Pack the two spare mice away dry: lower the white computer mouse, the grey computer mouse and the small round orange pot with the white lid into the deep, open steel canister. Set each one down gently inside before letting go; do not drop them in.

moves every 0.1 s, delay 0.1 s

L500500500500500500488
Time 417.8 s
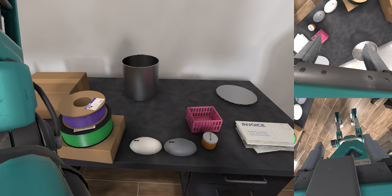C533 R542508271500600500567500426094e578468209 L490495366500600500433500574094e446474318

L498504501501502501500
L494509503502506502500
L490516505503510503500
L486523507504514504500
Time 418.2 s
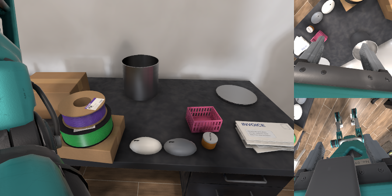C533 R542508271500600500567500426094e578468209 L488499368497600503440496580082e443476319

L484526508505516505500
L483527509506517505500
L483527509506517505500e477510497
L483528509506517504500e477511495
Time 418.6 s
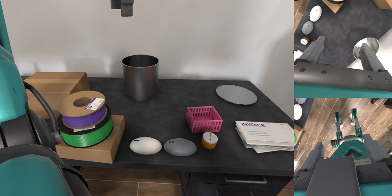C533 R542508271500600500567500426094e578468209 L481511371492599513463485592082e433481319

L483527509507516504500
L484528510507516503500
L484528510507517503500
L484527509508517502500
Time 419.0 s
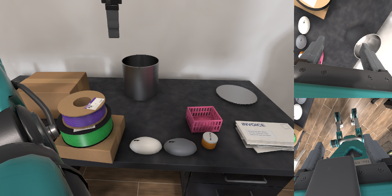C533 R542508271500600500567500426094e578468209 L473523376492596526488473596082e421492319

L484527509508517501500
L485528509508517501500e476536497
L488527510507517502500e479525491
L489525511506517502500
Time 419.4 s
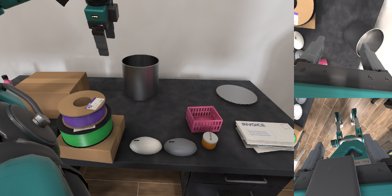C533 R542508271500600500567500426094e578468209 L467535380499592539514461591082e410508318

L492524513505517501500
L496523516503518501500
L501519518501518503500
L506516520500518504500
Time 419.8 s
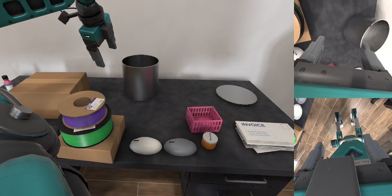C533 R542508271500600500567500426094e578468209 L465545387508590543540458582082e407512316

L510513523499518505500
L513509525498517507500
L515507525498516508500
L515506523498514508500e543558537
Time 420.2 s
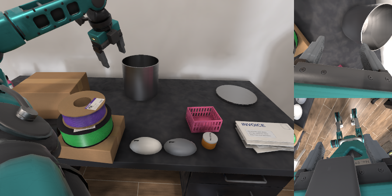C533 R542508271500600500567500426094e578468209 L471549398510592538564465568082e417528329

L515505522498513508500
L518501524499514509500
L519503526499515510500
L519503527500516510500
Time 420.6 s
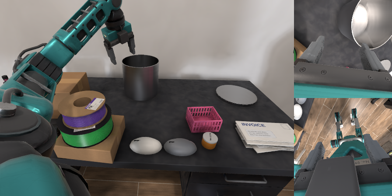C533 R542508271500600500567500426094e578468209 L478552408506594532581477553082e438539341

L518502526500516510500
L518502527501516510500
L518502527503516509500
L517501527503516509500
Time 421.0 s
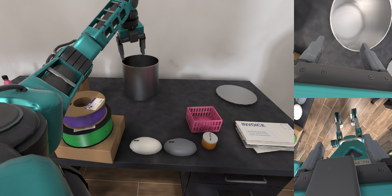C533 R542508271500600500567500426094e578468209 L486553420500595532595489531082e455536345

L515501525503515508500
L512500520504512507500
L508500515503508505500
L504500509502505502500
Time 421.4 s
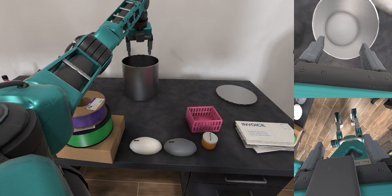C533 R542508271500600500567500426094e578468209 L492554429497594535599499512082e467529346

L502499505501502501500
hold
L501499501501500500500
hold
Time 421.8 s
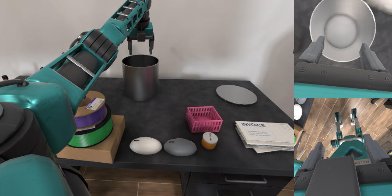C533 R542508271500600500567500426094e578468209 L493554430496593536600500510082e469528346

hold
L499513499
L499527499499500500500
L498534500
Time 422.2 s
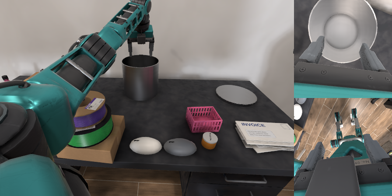C533 R542508271500600500567500426094e578468209 L492560430496593536599500510082e467532346

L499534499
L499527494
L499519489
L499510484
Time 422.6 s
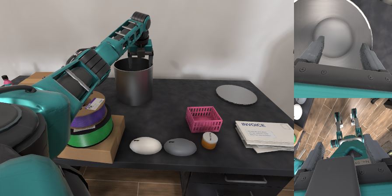C533 R542508271500600500567500426094e578468209 L492571427497593536599500510082e460541345

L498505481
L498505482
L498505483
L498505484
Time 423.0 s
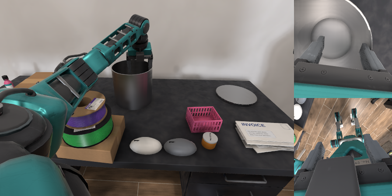C533 R542508271500600500567500426094e578468209 L491571420497593536599499511082e451545344

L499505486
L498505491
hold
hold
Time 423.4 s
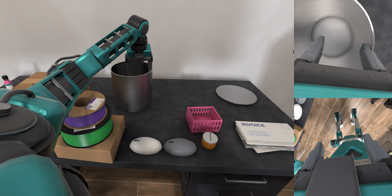C533 R542508271500600500567500426094e578468209 L491572416498593536599498510082e448545343

hold
L495500504501502502500
L490497510504504503500
L484501520508506502500
L485506526510508501500
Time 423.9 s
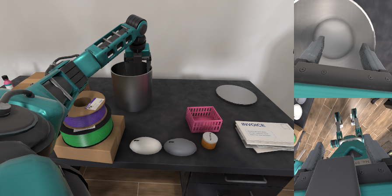C533 R542508271500600500567500426094e578468209 L488571419498592540600499506082e445545342

L488508526509507501500
L494506525507505500500
L499503521504503500500
L504501517502501500500
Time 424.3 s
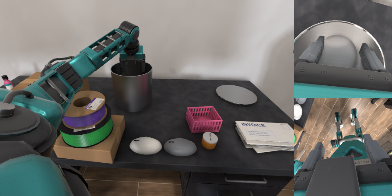C533 R542508271500600500567500426094e578468209 L484574430502586550600500497082e446545342

L506500516
L506500516
L506500516
L506500516
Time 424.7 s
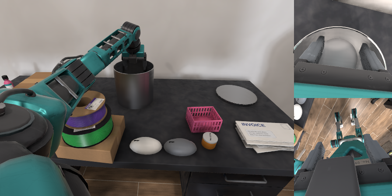C533 R542508271500600500567500426094e578468209 L486574437502586551600500496082e456543344

L505500515
L504500512
L502500507
hold
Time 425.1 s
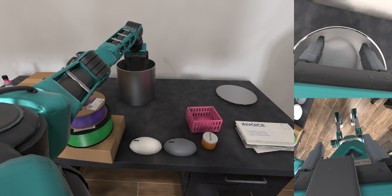C533 R542508271500600500567500426094e578468209 L488574443502586551600500496082e465539346

hold
L500489494499500500500
L500477486496500500500
L499468478494499500500
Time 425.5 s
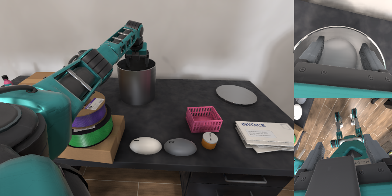C533 R542508271500600500567500426094e578468209 L488571441502587550600500497082e462538346

L500464471494496500500
L501470463494491500500
L501480458494487500500
L501491457496484500500
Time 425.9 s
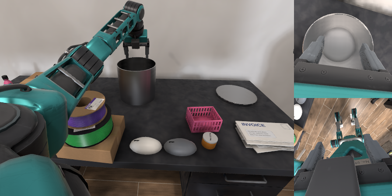C533 R542508271500600500567500426094e578468209 L488557427498591542600500506082e455538345

L502498458497482500500
L503503458497482499500e486507497
L503506459497482499500e488506497
L502509460496482499500e488503497
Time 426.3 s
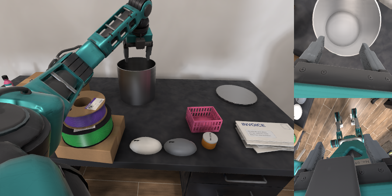C533 R542508271500600500567500426094e578468209 L489556408488592537595499532082e449542343

L503511460496482499500e484494497
L503512460497482499500e482487497
L503514459497482499500e484486497
L503516460497482498500e486487497
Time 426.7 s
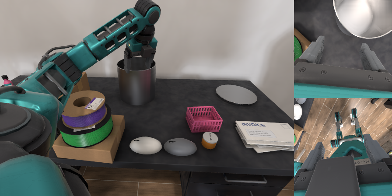C533 R542508271500600500567500426094e578468209 L491561391480593530583500556082e441538342

L503517461497482498500e488489497
L503517460497482498500e493493498
L504516460498481498500e493495498
L504516460498481498500e497498499
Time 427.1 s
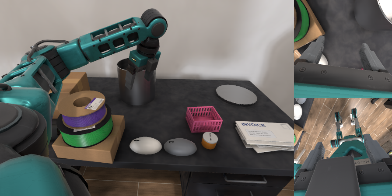C533 R542508271500600500567500426094e578468209 L492568373476595521565500576082e437534341

L504516460498482498500
L504517461498482498500
L504518462498482498500
L504520464498482497500
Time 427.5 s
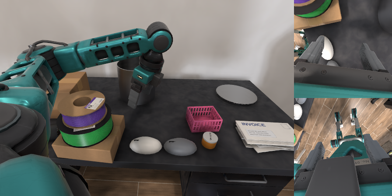C533 R542508271500600500567500426094e578468209 L494575356474596513542499591082e436535340

L503523467498482497500
L503527473499483498500
L503530479499484498500
L502527487499488498500
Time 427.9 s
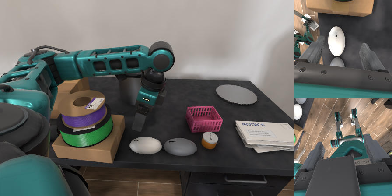C533 R542508271500600500567500426094e578468209 L495586343475597505516500599082e435538340

L500521494500492499500
L500512498500496499500
hold
hold
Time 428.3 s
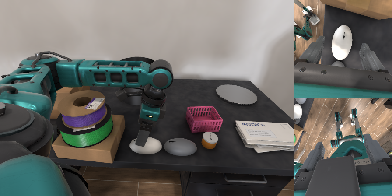C533 R542508271500600500567500426094e578468209 L495593340476597502505500600082e435540339

hold
hold
L500510500
L501521500
L501526500
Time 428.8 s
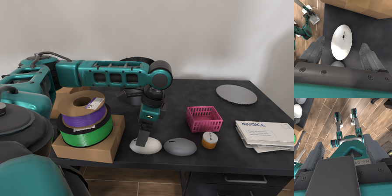C533 R542508271500600500567500426094e578468209 L496596340476597502506500600082e435541339

L500525500500499500500
L500521499
L500516500500500500500
L500509500
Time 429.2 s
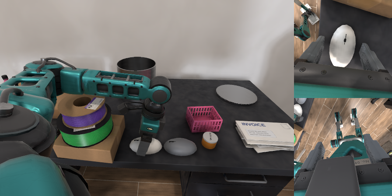C533 R542508271500600500567500426094e578468209 L496607340476597501505500600082e436544339

hold
hold
L500499500500500500460
L500499500500500500460
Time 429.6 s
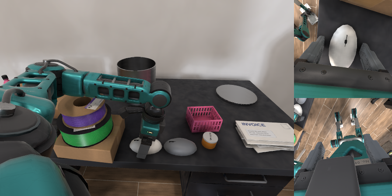C533 R542508271500600500567500426094e578468209 L496608340476597501505500600082e436544339

L500500500500500500460
L500500500500500500460
L500500500500500500460
L500500500500500500490
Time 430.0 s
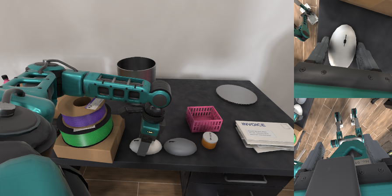C533 R542508271500600500567500426094e578468209 L496608340476597501505500600063e436544339

L500500500500500500490
L500500500500500500490
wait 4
L500486500
L500471500500501500500
L500460501499504500500
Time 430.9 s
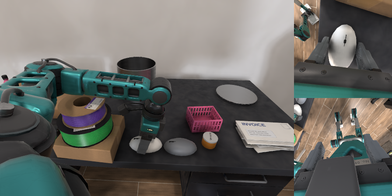C533 R542508271500600500567500426094e578468209 L496602340476597502506500600063e435542339

L500454503499508501500e499486502
L498454510499513502500e500486502
L496459519498517502500e502487502
L495466528497518502500e502491502
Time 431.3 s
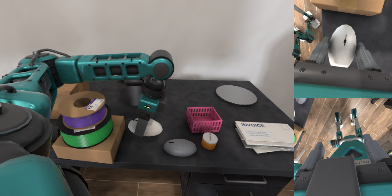C533 R542509271500600500567500426094e578468209 L495583345475597504524502597063e435537340

L494472534498518502500
L494476539499519502500
L493479541499519502500e503488502
L493481543499519502500e503486502
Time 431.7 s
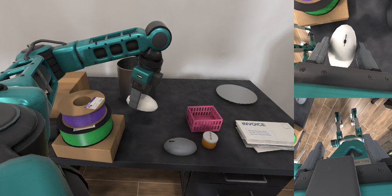C533 R542508271500600500567500426094e578468209 L492571361474596508551507586063e436533341

L493481544500519502500e504489503
L493482543500519502500e507493503
L493482543500518502500e509493502
L493482544501518503500
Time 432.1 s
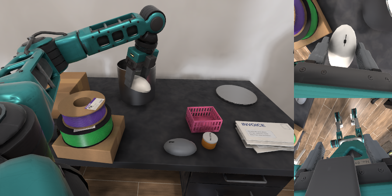C533 R542508271500600500567500426094e578468209 L489563380474596513572510568063e439529342

L493484545501519503500
L494487545501519502500
L493489546501519502500
L493492546501519503500
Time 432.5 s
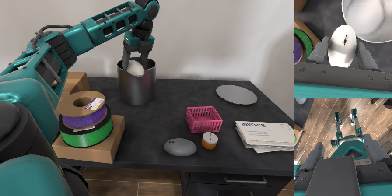C533 R542508271500600500567500426094e578468209 L485557400476595520588513545063e445527343

L494495546501519503500
L494499546502518503500
L494501543502517502500
L496502533502514502500
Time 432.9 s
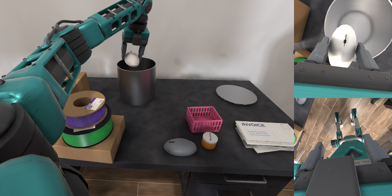C533 R542508271500600500567500426094e578468209 L482556420479594526597516520063e456524345

L498501522502509502500
L499500512502504501500
hold
hold
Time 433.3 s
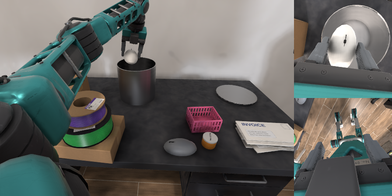C533 R542508271500600500567500426094e578468209 L481556426480593530598517512063e460523346

hold
L500513501499500500500
L498526502497500499500
L497535502496500499500
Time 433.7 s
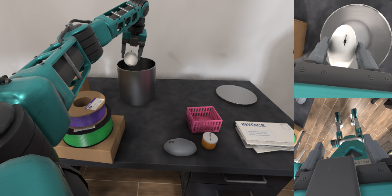C533 R542508271500600500567500426094e578468209 L481562426480594528598517512063e460525346

L496539502496499499500
L496541502497499500500
L497541501497500500500
L497541500
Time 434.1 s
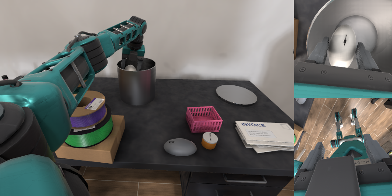C533 R542508271500600500567500426094e578468209 L479580427480595523598517512063e463532346

L496541500499500500500
L496538500
L498535500
L499528500
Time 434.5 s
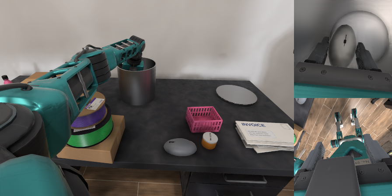C533 R542508271500600500567500426094e578468209 L478597427480596522598518511063e465539345

L499522500
L500517500
L499514500
L500507500
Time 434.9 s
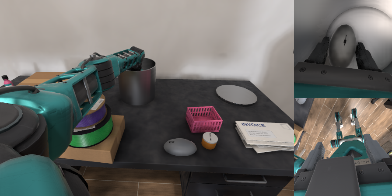C533 R542508271500600500567500426094e578468209 L477606427480596522598518511063e468543345

L500502500
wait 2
L500501500500499500510
L500501500500499500506
L500501500500500500500
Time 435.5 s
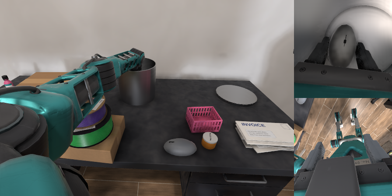C533 R542508271500600500567500426094e578468209 L477606427481596522598517512065e468543345

hold
L500492500
L500480500e491489503
L501468500e488483503
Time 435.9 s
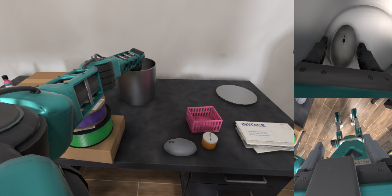C533 R542508271500600500567500426094e578468209 L478604427480596522598517512069e466541345

L502461500
L503458500
L503457500
L504456499501500500500
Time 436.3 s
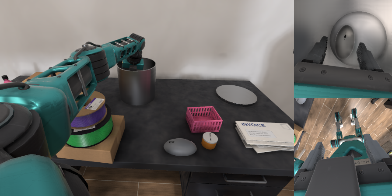C533 R542508271500600500567500426094e578468209 L478586427481596522598517512069e463533346

L506453496503501500500
L506451494504500501500
L507452491504499501500
L511459482503495500513
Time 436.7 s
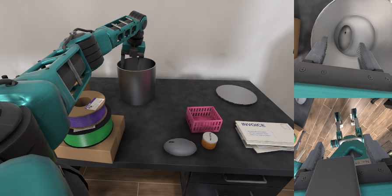C533 R542508271500600500567500426094e578468209 L481565425480594526598517512069e459526346

L516471470502489499500e486490498
L519484463501485499500
L521495459500483498500
L521503458499482497500
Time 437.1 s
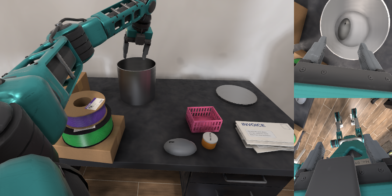C533 R542508271500600500567500426094e578468209 L488554411477594526594515530082e453524345

L521508458499482498500
L521511459499482498500
L521514459499482497500e499501500
L521517459500482497500e497495499
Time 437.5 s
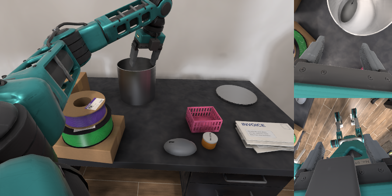C533 R542508271500600500567500426094e578468209 L498557393474595520583511554082e452526345

L521518459500482497500e499491499
L522519459499482498500e505492500
L521519460499482498500e508496501
L521520460500482497500e508496501
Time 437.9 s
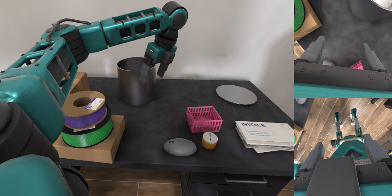C533 R542508271500600500567500426094e578468209 L507564375473595514566508575082e453523345

L521520459501481497500e509498501
L521519460501482498500
L521519460500482498500
L521521461500482498500
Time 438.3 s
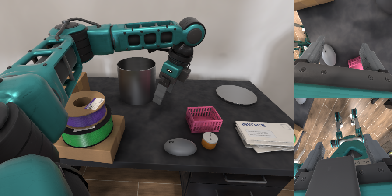C533 R542508271500600500567500426094e578468209 L516572358473596508543504590082e458524346

L519523464501482498500
L516527469502482498500
L513532474502483499500
L509532482501486499500e511510500
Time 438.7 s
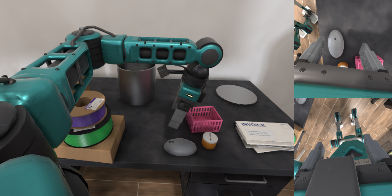C533 R542508271500600500567500426094e578468209 L524584343474597504517501599082e465529346

L505526491500490499500
L502517497500494499500
hold
L500501500
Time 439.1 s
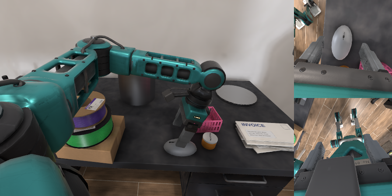C533 R542509271500600500567500426094e578468209 L526594339474597501504500600082e467532346

hold
hold
L500511500500501500500
L500522500
L500525500
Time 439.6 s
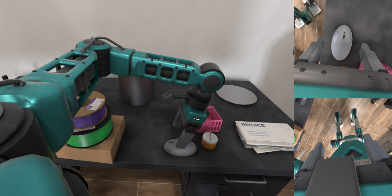C533 R542508271500600500567500426094e578468209 L526597339475597501505500600082e467534346

L500524500
L500521500
L501516500
L501509500
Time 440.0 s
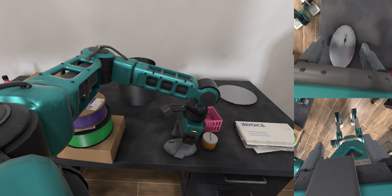C533 R542508271500600500567500426094e578468209 L526607339474597501505500600082e469538346

hold
hold
L500499500500500500460
L500499500500500500460
L500500500500500500460
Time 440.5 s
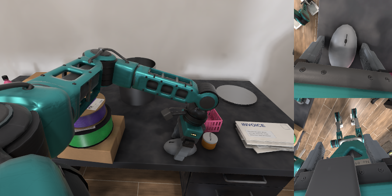C533 R542508271500600500567500426094e578468209 L526609339474597501505500600081e469538346

L500500500500500500460
L500500500500500500460
L500500500500500500490
L500500500500500500490
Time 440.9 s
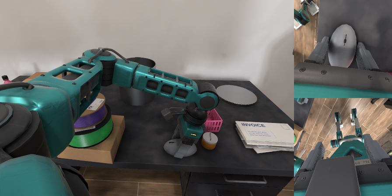C533 R542508271500600500567500426094e578468209 L526609339474597501505500600062e469538346

L500500500500500500490
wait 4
L500487500
L500473500500501500500
L500462501501503500500e495481502
Re500501500 L499457502501507500500e496479501
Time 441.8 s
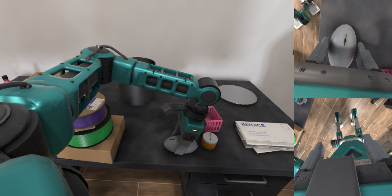C533 R542508271500600500567500426094e578468209 L526600339475597502506500600062e467533346

L496456508501512501500e495481500
L494459517502515501500e491483500
L491466525502517501500e488485499
Re500500500 L488472532502517501500
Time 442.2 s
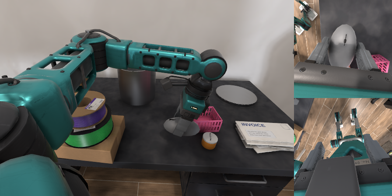C533 R542508271500600500567500426094e578469209 L524582344475597509525497597062e463525346

L486478537502517500500
L485480540503518500500
L485483540503518500500
L485483541503517500500
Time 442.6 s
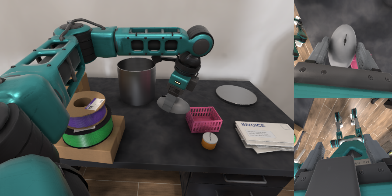C533 R542509271500600500567500426094e578468209 L518572361479596518550495586062e455522345

L485483541503517500500
L485483541503518499500
L485483541503518499500
L485483541503517499500
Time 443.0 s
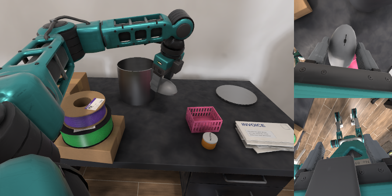C533 R542508271500600500567500426094e578468209 L511565379486595527571491570062e448522344

L485484542502518499500
L485486542502518499500
L485488541503517499500
L485490541503517499500
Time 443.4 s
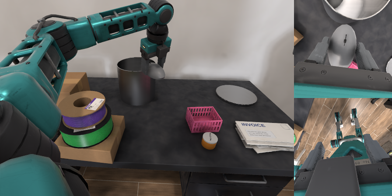C533 R542508271500600500567500426094e578468209 L504558398495595532587488548062e444521343

L485493542502518498500
L486496542502518498500
L486499541502517498500
L487501537502516498500e513495502
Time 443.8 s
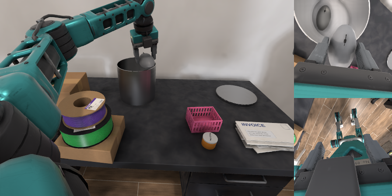C533 R542508271500600500567500426094e578468209 L497556416507594534596485523062e447522344

L491501528502512499500e514496502
L495500518502507499500
L498501509501504499500
hold
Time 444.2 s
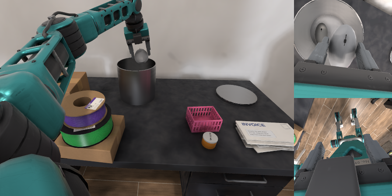C533 R542508271500600500567500426094e578468209 L493556427514593535598483507063e452520344

hold
hold
L502512501498500500500
L503526502497500500500
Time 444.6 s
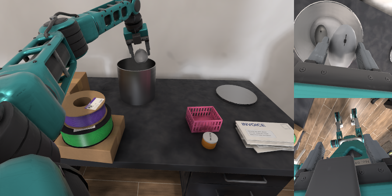C533 R542508271500600500567500426094e578468209 L493556428515593535598482506062e453521345

L504535502497501500500
L505539502496501500500
L505541502496501500500
L505541502497500500500
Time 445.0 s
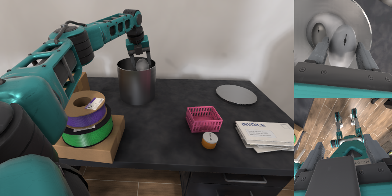C533 R542508271500600500567500426094e578468209 L495573429515595529598483506063e458527346

L503541502498500500500
L503541501
L503539500
L503535500
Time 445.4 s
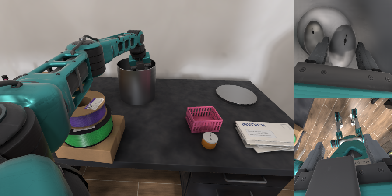C533 R542508271500600500567500426094e578468209 L496591429515595526598483507062e463535346

L502528500
L501522500
L500517500
L501513500
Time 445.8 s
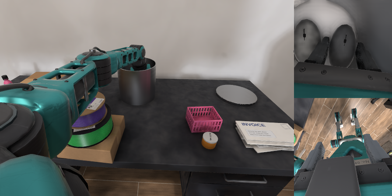C533 R542508271500600500567500426094e578468209 L497603429515595526598483507062e467541345

L500508500
hold
hold
hold
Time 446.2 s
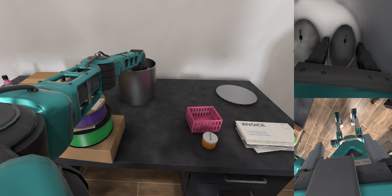C533 R542508271500600500567500426094e578468209 L497606429515595526598483507063e468542345

L500501500500500500510
L500501500500500499506
hold
L500500501500500500500
hold
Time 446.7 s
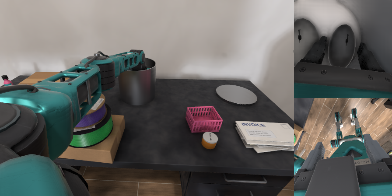C533 R542508271500600500567500426094e578468209 L497606429515595526598482507068e469542345

hold
L499492500
L499480500
L498469499e484481503
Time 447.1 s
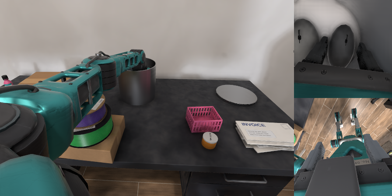C533 R542508271500600500567500426094e578468209 L497604429515595526598483507069e466540345

L498462499
L497458499
L497457499
L496456498501500500500
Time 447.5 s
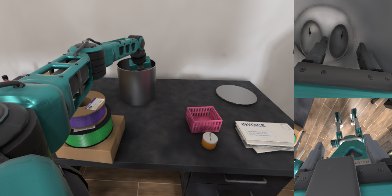C533 R542508271500600500567500426094e578468209 L496587429515595527598483507069e460531346

L496454496503500500500
L496452493504499500500
L498451491504499501500e482481495
L505458484504500501503e482484495
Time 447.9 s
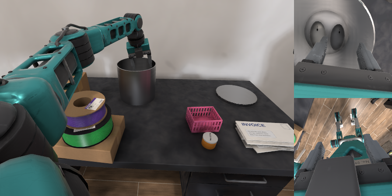C533 R542508271500600500567500426094e578468209 L494565427515594531598482507069e452523345

L516470473504502502500e481491495
L524483465503503502500e482496495
L529494462503503502500
L531502461502504502500
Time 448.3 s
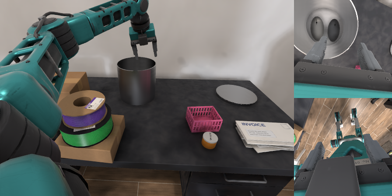C533 R542508271500600500567500426094e578468209 L502554414513592537599485503072e444521343

L531508461502504502500
L530511461502504502500
L530513461502504502500
L530515462502504502500
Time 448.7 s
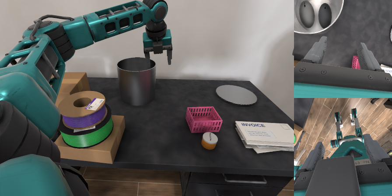C533 R542509271500600500567500426094e578468209 L516557397512591540599488496072e445522343

L530517463502504502500e513499503
L529517463502504502500e515497503
L529516463502504502500
L529517463502504502500
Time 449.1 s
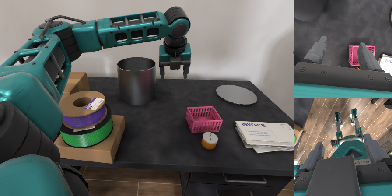C533 R542508271500600500567500426094e578468209 L529564380512589543599492490072e451522344

L529518463502504502500
L529517462502504502500
L529517463503504502500
L529519464503504501500e533501500
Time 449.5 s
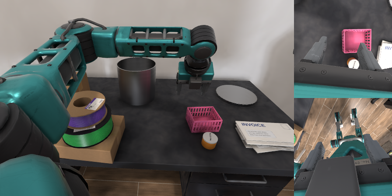C533 R542508271500600500567500426094e578468209 L542572363512588546599495484072e464523346

L528521465503504501500
L525525469503504502500
L520532474502504502500
L514532483502503501500
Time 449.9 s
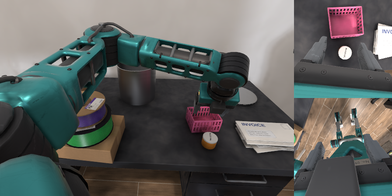C533 R542508271500600500567500426094e578468209 L554582349512586549598499478072e479526345

L506527492
L502517497501501500500
L500507499500501500500
L500501500
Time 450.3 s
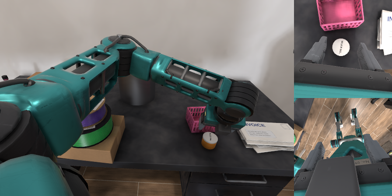C533 R542508271500600500567500426094e578468209 L556592345513585551597500476072e482530344

hold
hold
L499509500
L498519500
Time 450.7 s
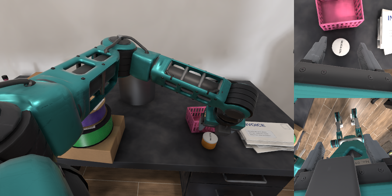C533 R542508271500600500567500426094e578468209 L556594345513585550597500475072e482531344

L499524499
L500522499
L500518500
L500514500
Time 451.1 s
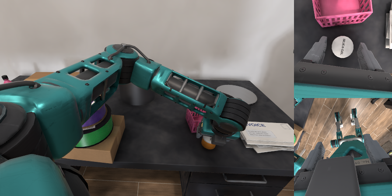C533 R542508271500600500567500426094e578468209 L556603345513586550597500475072e483536344

L499508500
hold
hold
L500500500500500500460
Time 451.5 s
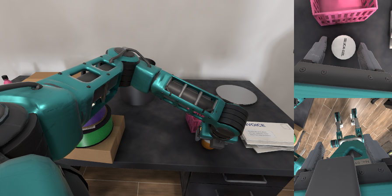C533 R542508271500600500567500426094e578468209 L556606345513585550597500475072e483537343

L500500500500500500460
L500500500500500500460
L500500500500500500460
L500500500500500500460
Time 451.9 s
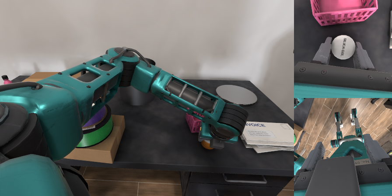C533 R542508271500600500567500426094e578468209 L556606345513585550597500476049e483537343

L500500500500500500490
L500500500500500500490
L500500500500500500490
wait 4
L501486500
L501471500e497483502
L500460500e497478502
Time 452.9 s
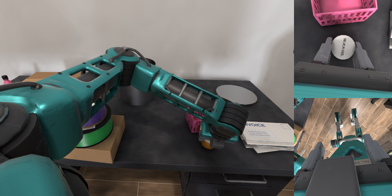C533 R542508271500600500567500426094e578468209 L556601345513585550597500475048e483533344

L499455501500499500500e496479501
L497451504500497500500e493476501
L494451508500496500500
L488455516500496501500
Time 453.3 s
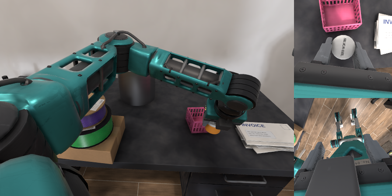C533 R542509271500600500567500426094e578468209 L555581346512585551598499478048e479523344

L481461525500496500500
L475472533500496500500
L472481537500496500500
L471487540500496500500
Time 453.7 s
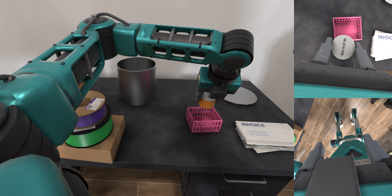C533 R542508271500600500567500426094e578468209 L546566358508586551599500484048e467519345

L470489541501497500500
L469490541501497500500
L469491542500496500500e473498497
L470492541500496500500
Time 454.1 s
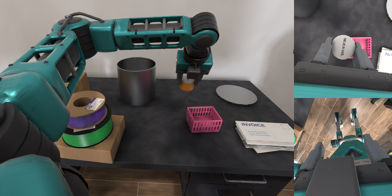C533 R542508271500600500567500426094e578468209 L532561377506586552599500489048e454520345

L470491541501497500500
L469491541501497500500
L469490541500496500500
L470491540500496500500
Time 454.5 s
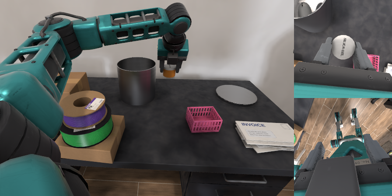C533 R542508271500600500567500426094e578468209 L518557395503586552600500494048e447520343

L470493541501497500500
L469495542501497500500
L469496541500496500500
L469498541500496500500e505496501
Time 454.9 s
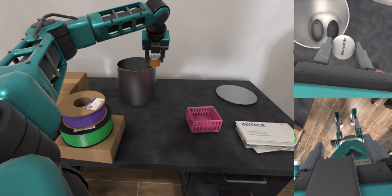C533 R542508271500600500567500426094e578468209 L504554413501586552600500500048e446521343

L470500541501497501500
L472500539501497500500
L474502535501497500500
L481502527501498500500
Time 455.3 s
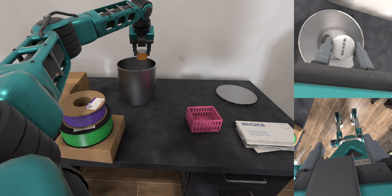C533 R542508271500600500567500426094e578468209 L491554431498586551600500505048e451520344

L488502518
L494500508501499500500
L499499502
hold
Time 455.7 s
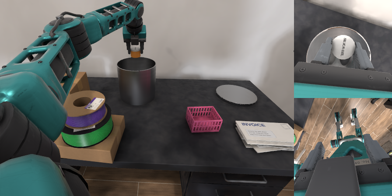C533 R542508271500600500567500426094e578468209 L486555438497585552600500507048e454520345

hold
hold
hold
L500512502
L500526505
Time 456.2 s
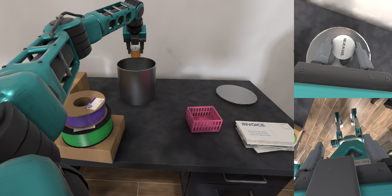C533 R542508271500600500567500426094e578468209 L486555438497585552600500507048e454521345

L500535507
L500539507
L500540506
L500541505
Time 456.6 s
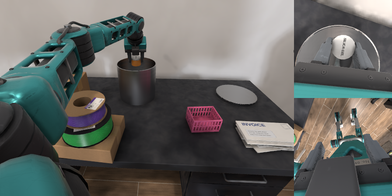C533 R542508271500600500567500426094e578468209 L486571441497585552600500507048e457528346

L500541504
L499540503e509514501
L499538501
L500535501
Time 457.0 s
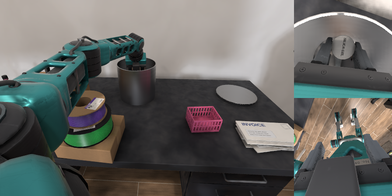C533 R542508271500600500567500426094e578468209 L486590442497585552600500507048e461535346

L500529501
L500522500
L500517499
L500514499
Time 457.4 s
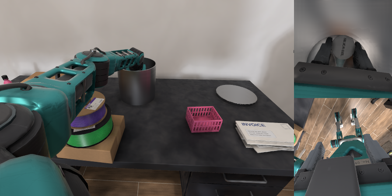C533 R542508271500600500567500426094e578468209 L486602442497585552600500507048e465541345

L500508500
hold
hold
hold
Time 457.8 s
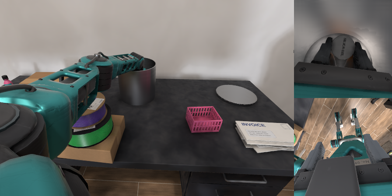C533 R542508271500600500567500426094e578468209 L486604442497585552600500507048e466542345

L500501500500500500510
L500501500500500500507
hold
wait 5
L500492501
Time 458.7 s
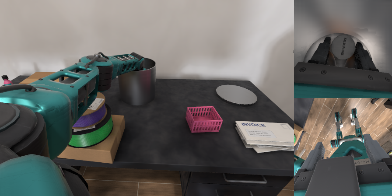C533 R542508271500600500567500426094e578468209 L486605442497585552600500507055e466542345

L500481501
L500470500
L500463499
L500460499
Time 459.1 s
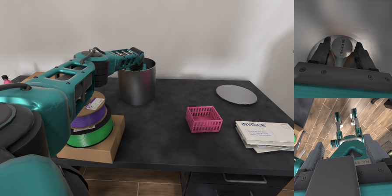C533 R542508271500600500567500426094e578468209 L486595442497585552600500507055e461536346

L500460498
L500461497
L501461495e492479499
L501461492e490480499
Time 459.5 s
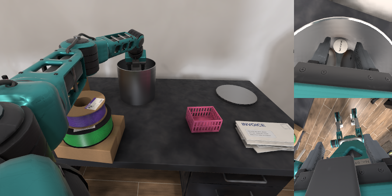C533 R542508271500600500567500426094e578468209 L486577441497585552600500507055e456528346

L501461490
L501461489499500500534
L501461488497500500500
L502464484494500500500
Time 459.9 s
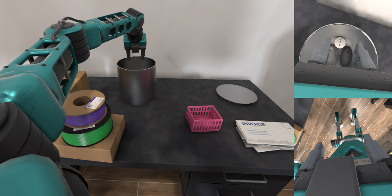C533 R542507271500600500567500426094e578468209 L486559437497586551600500507058e453520345

L502469479490500500500
L502476479489500499500
L502484484491500499500
L501491491495500500500
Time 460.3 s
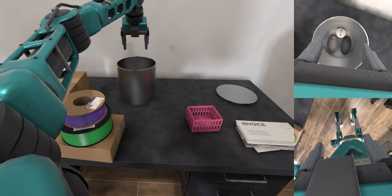C533 R542507271500600500567500426094e578468209 L487546428498592539600500507089e455515344

L501497497498500500500
hold
hold
hold
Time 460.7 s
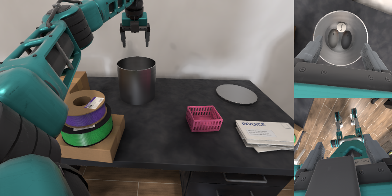C533 R542507271500600500567500426094e578468209 L487545427498593536600500507089e456514344

L500500500
hold
hold
hold
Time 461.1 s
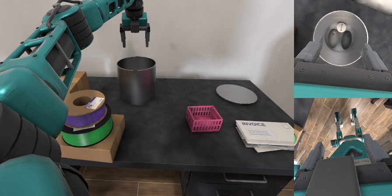C533 R542507271500600500567500426094e578468209 L487545427498593536600500507089e456514344

hold
hold
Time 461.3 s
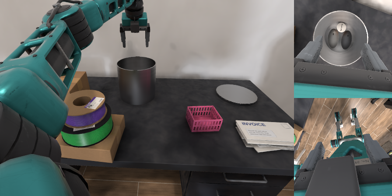C533 R542507271500600500567500426094e578468209 L487545427498593536600500507089e456514344

hold
hold
hold
hold
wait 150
done
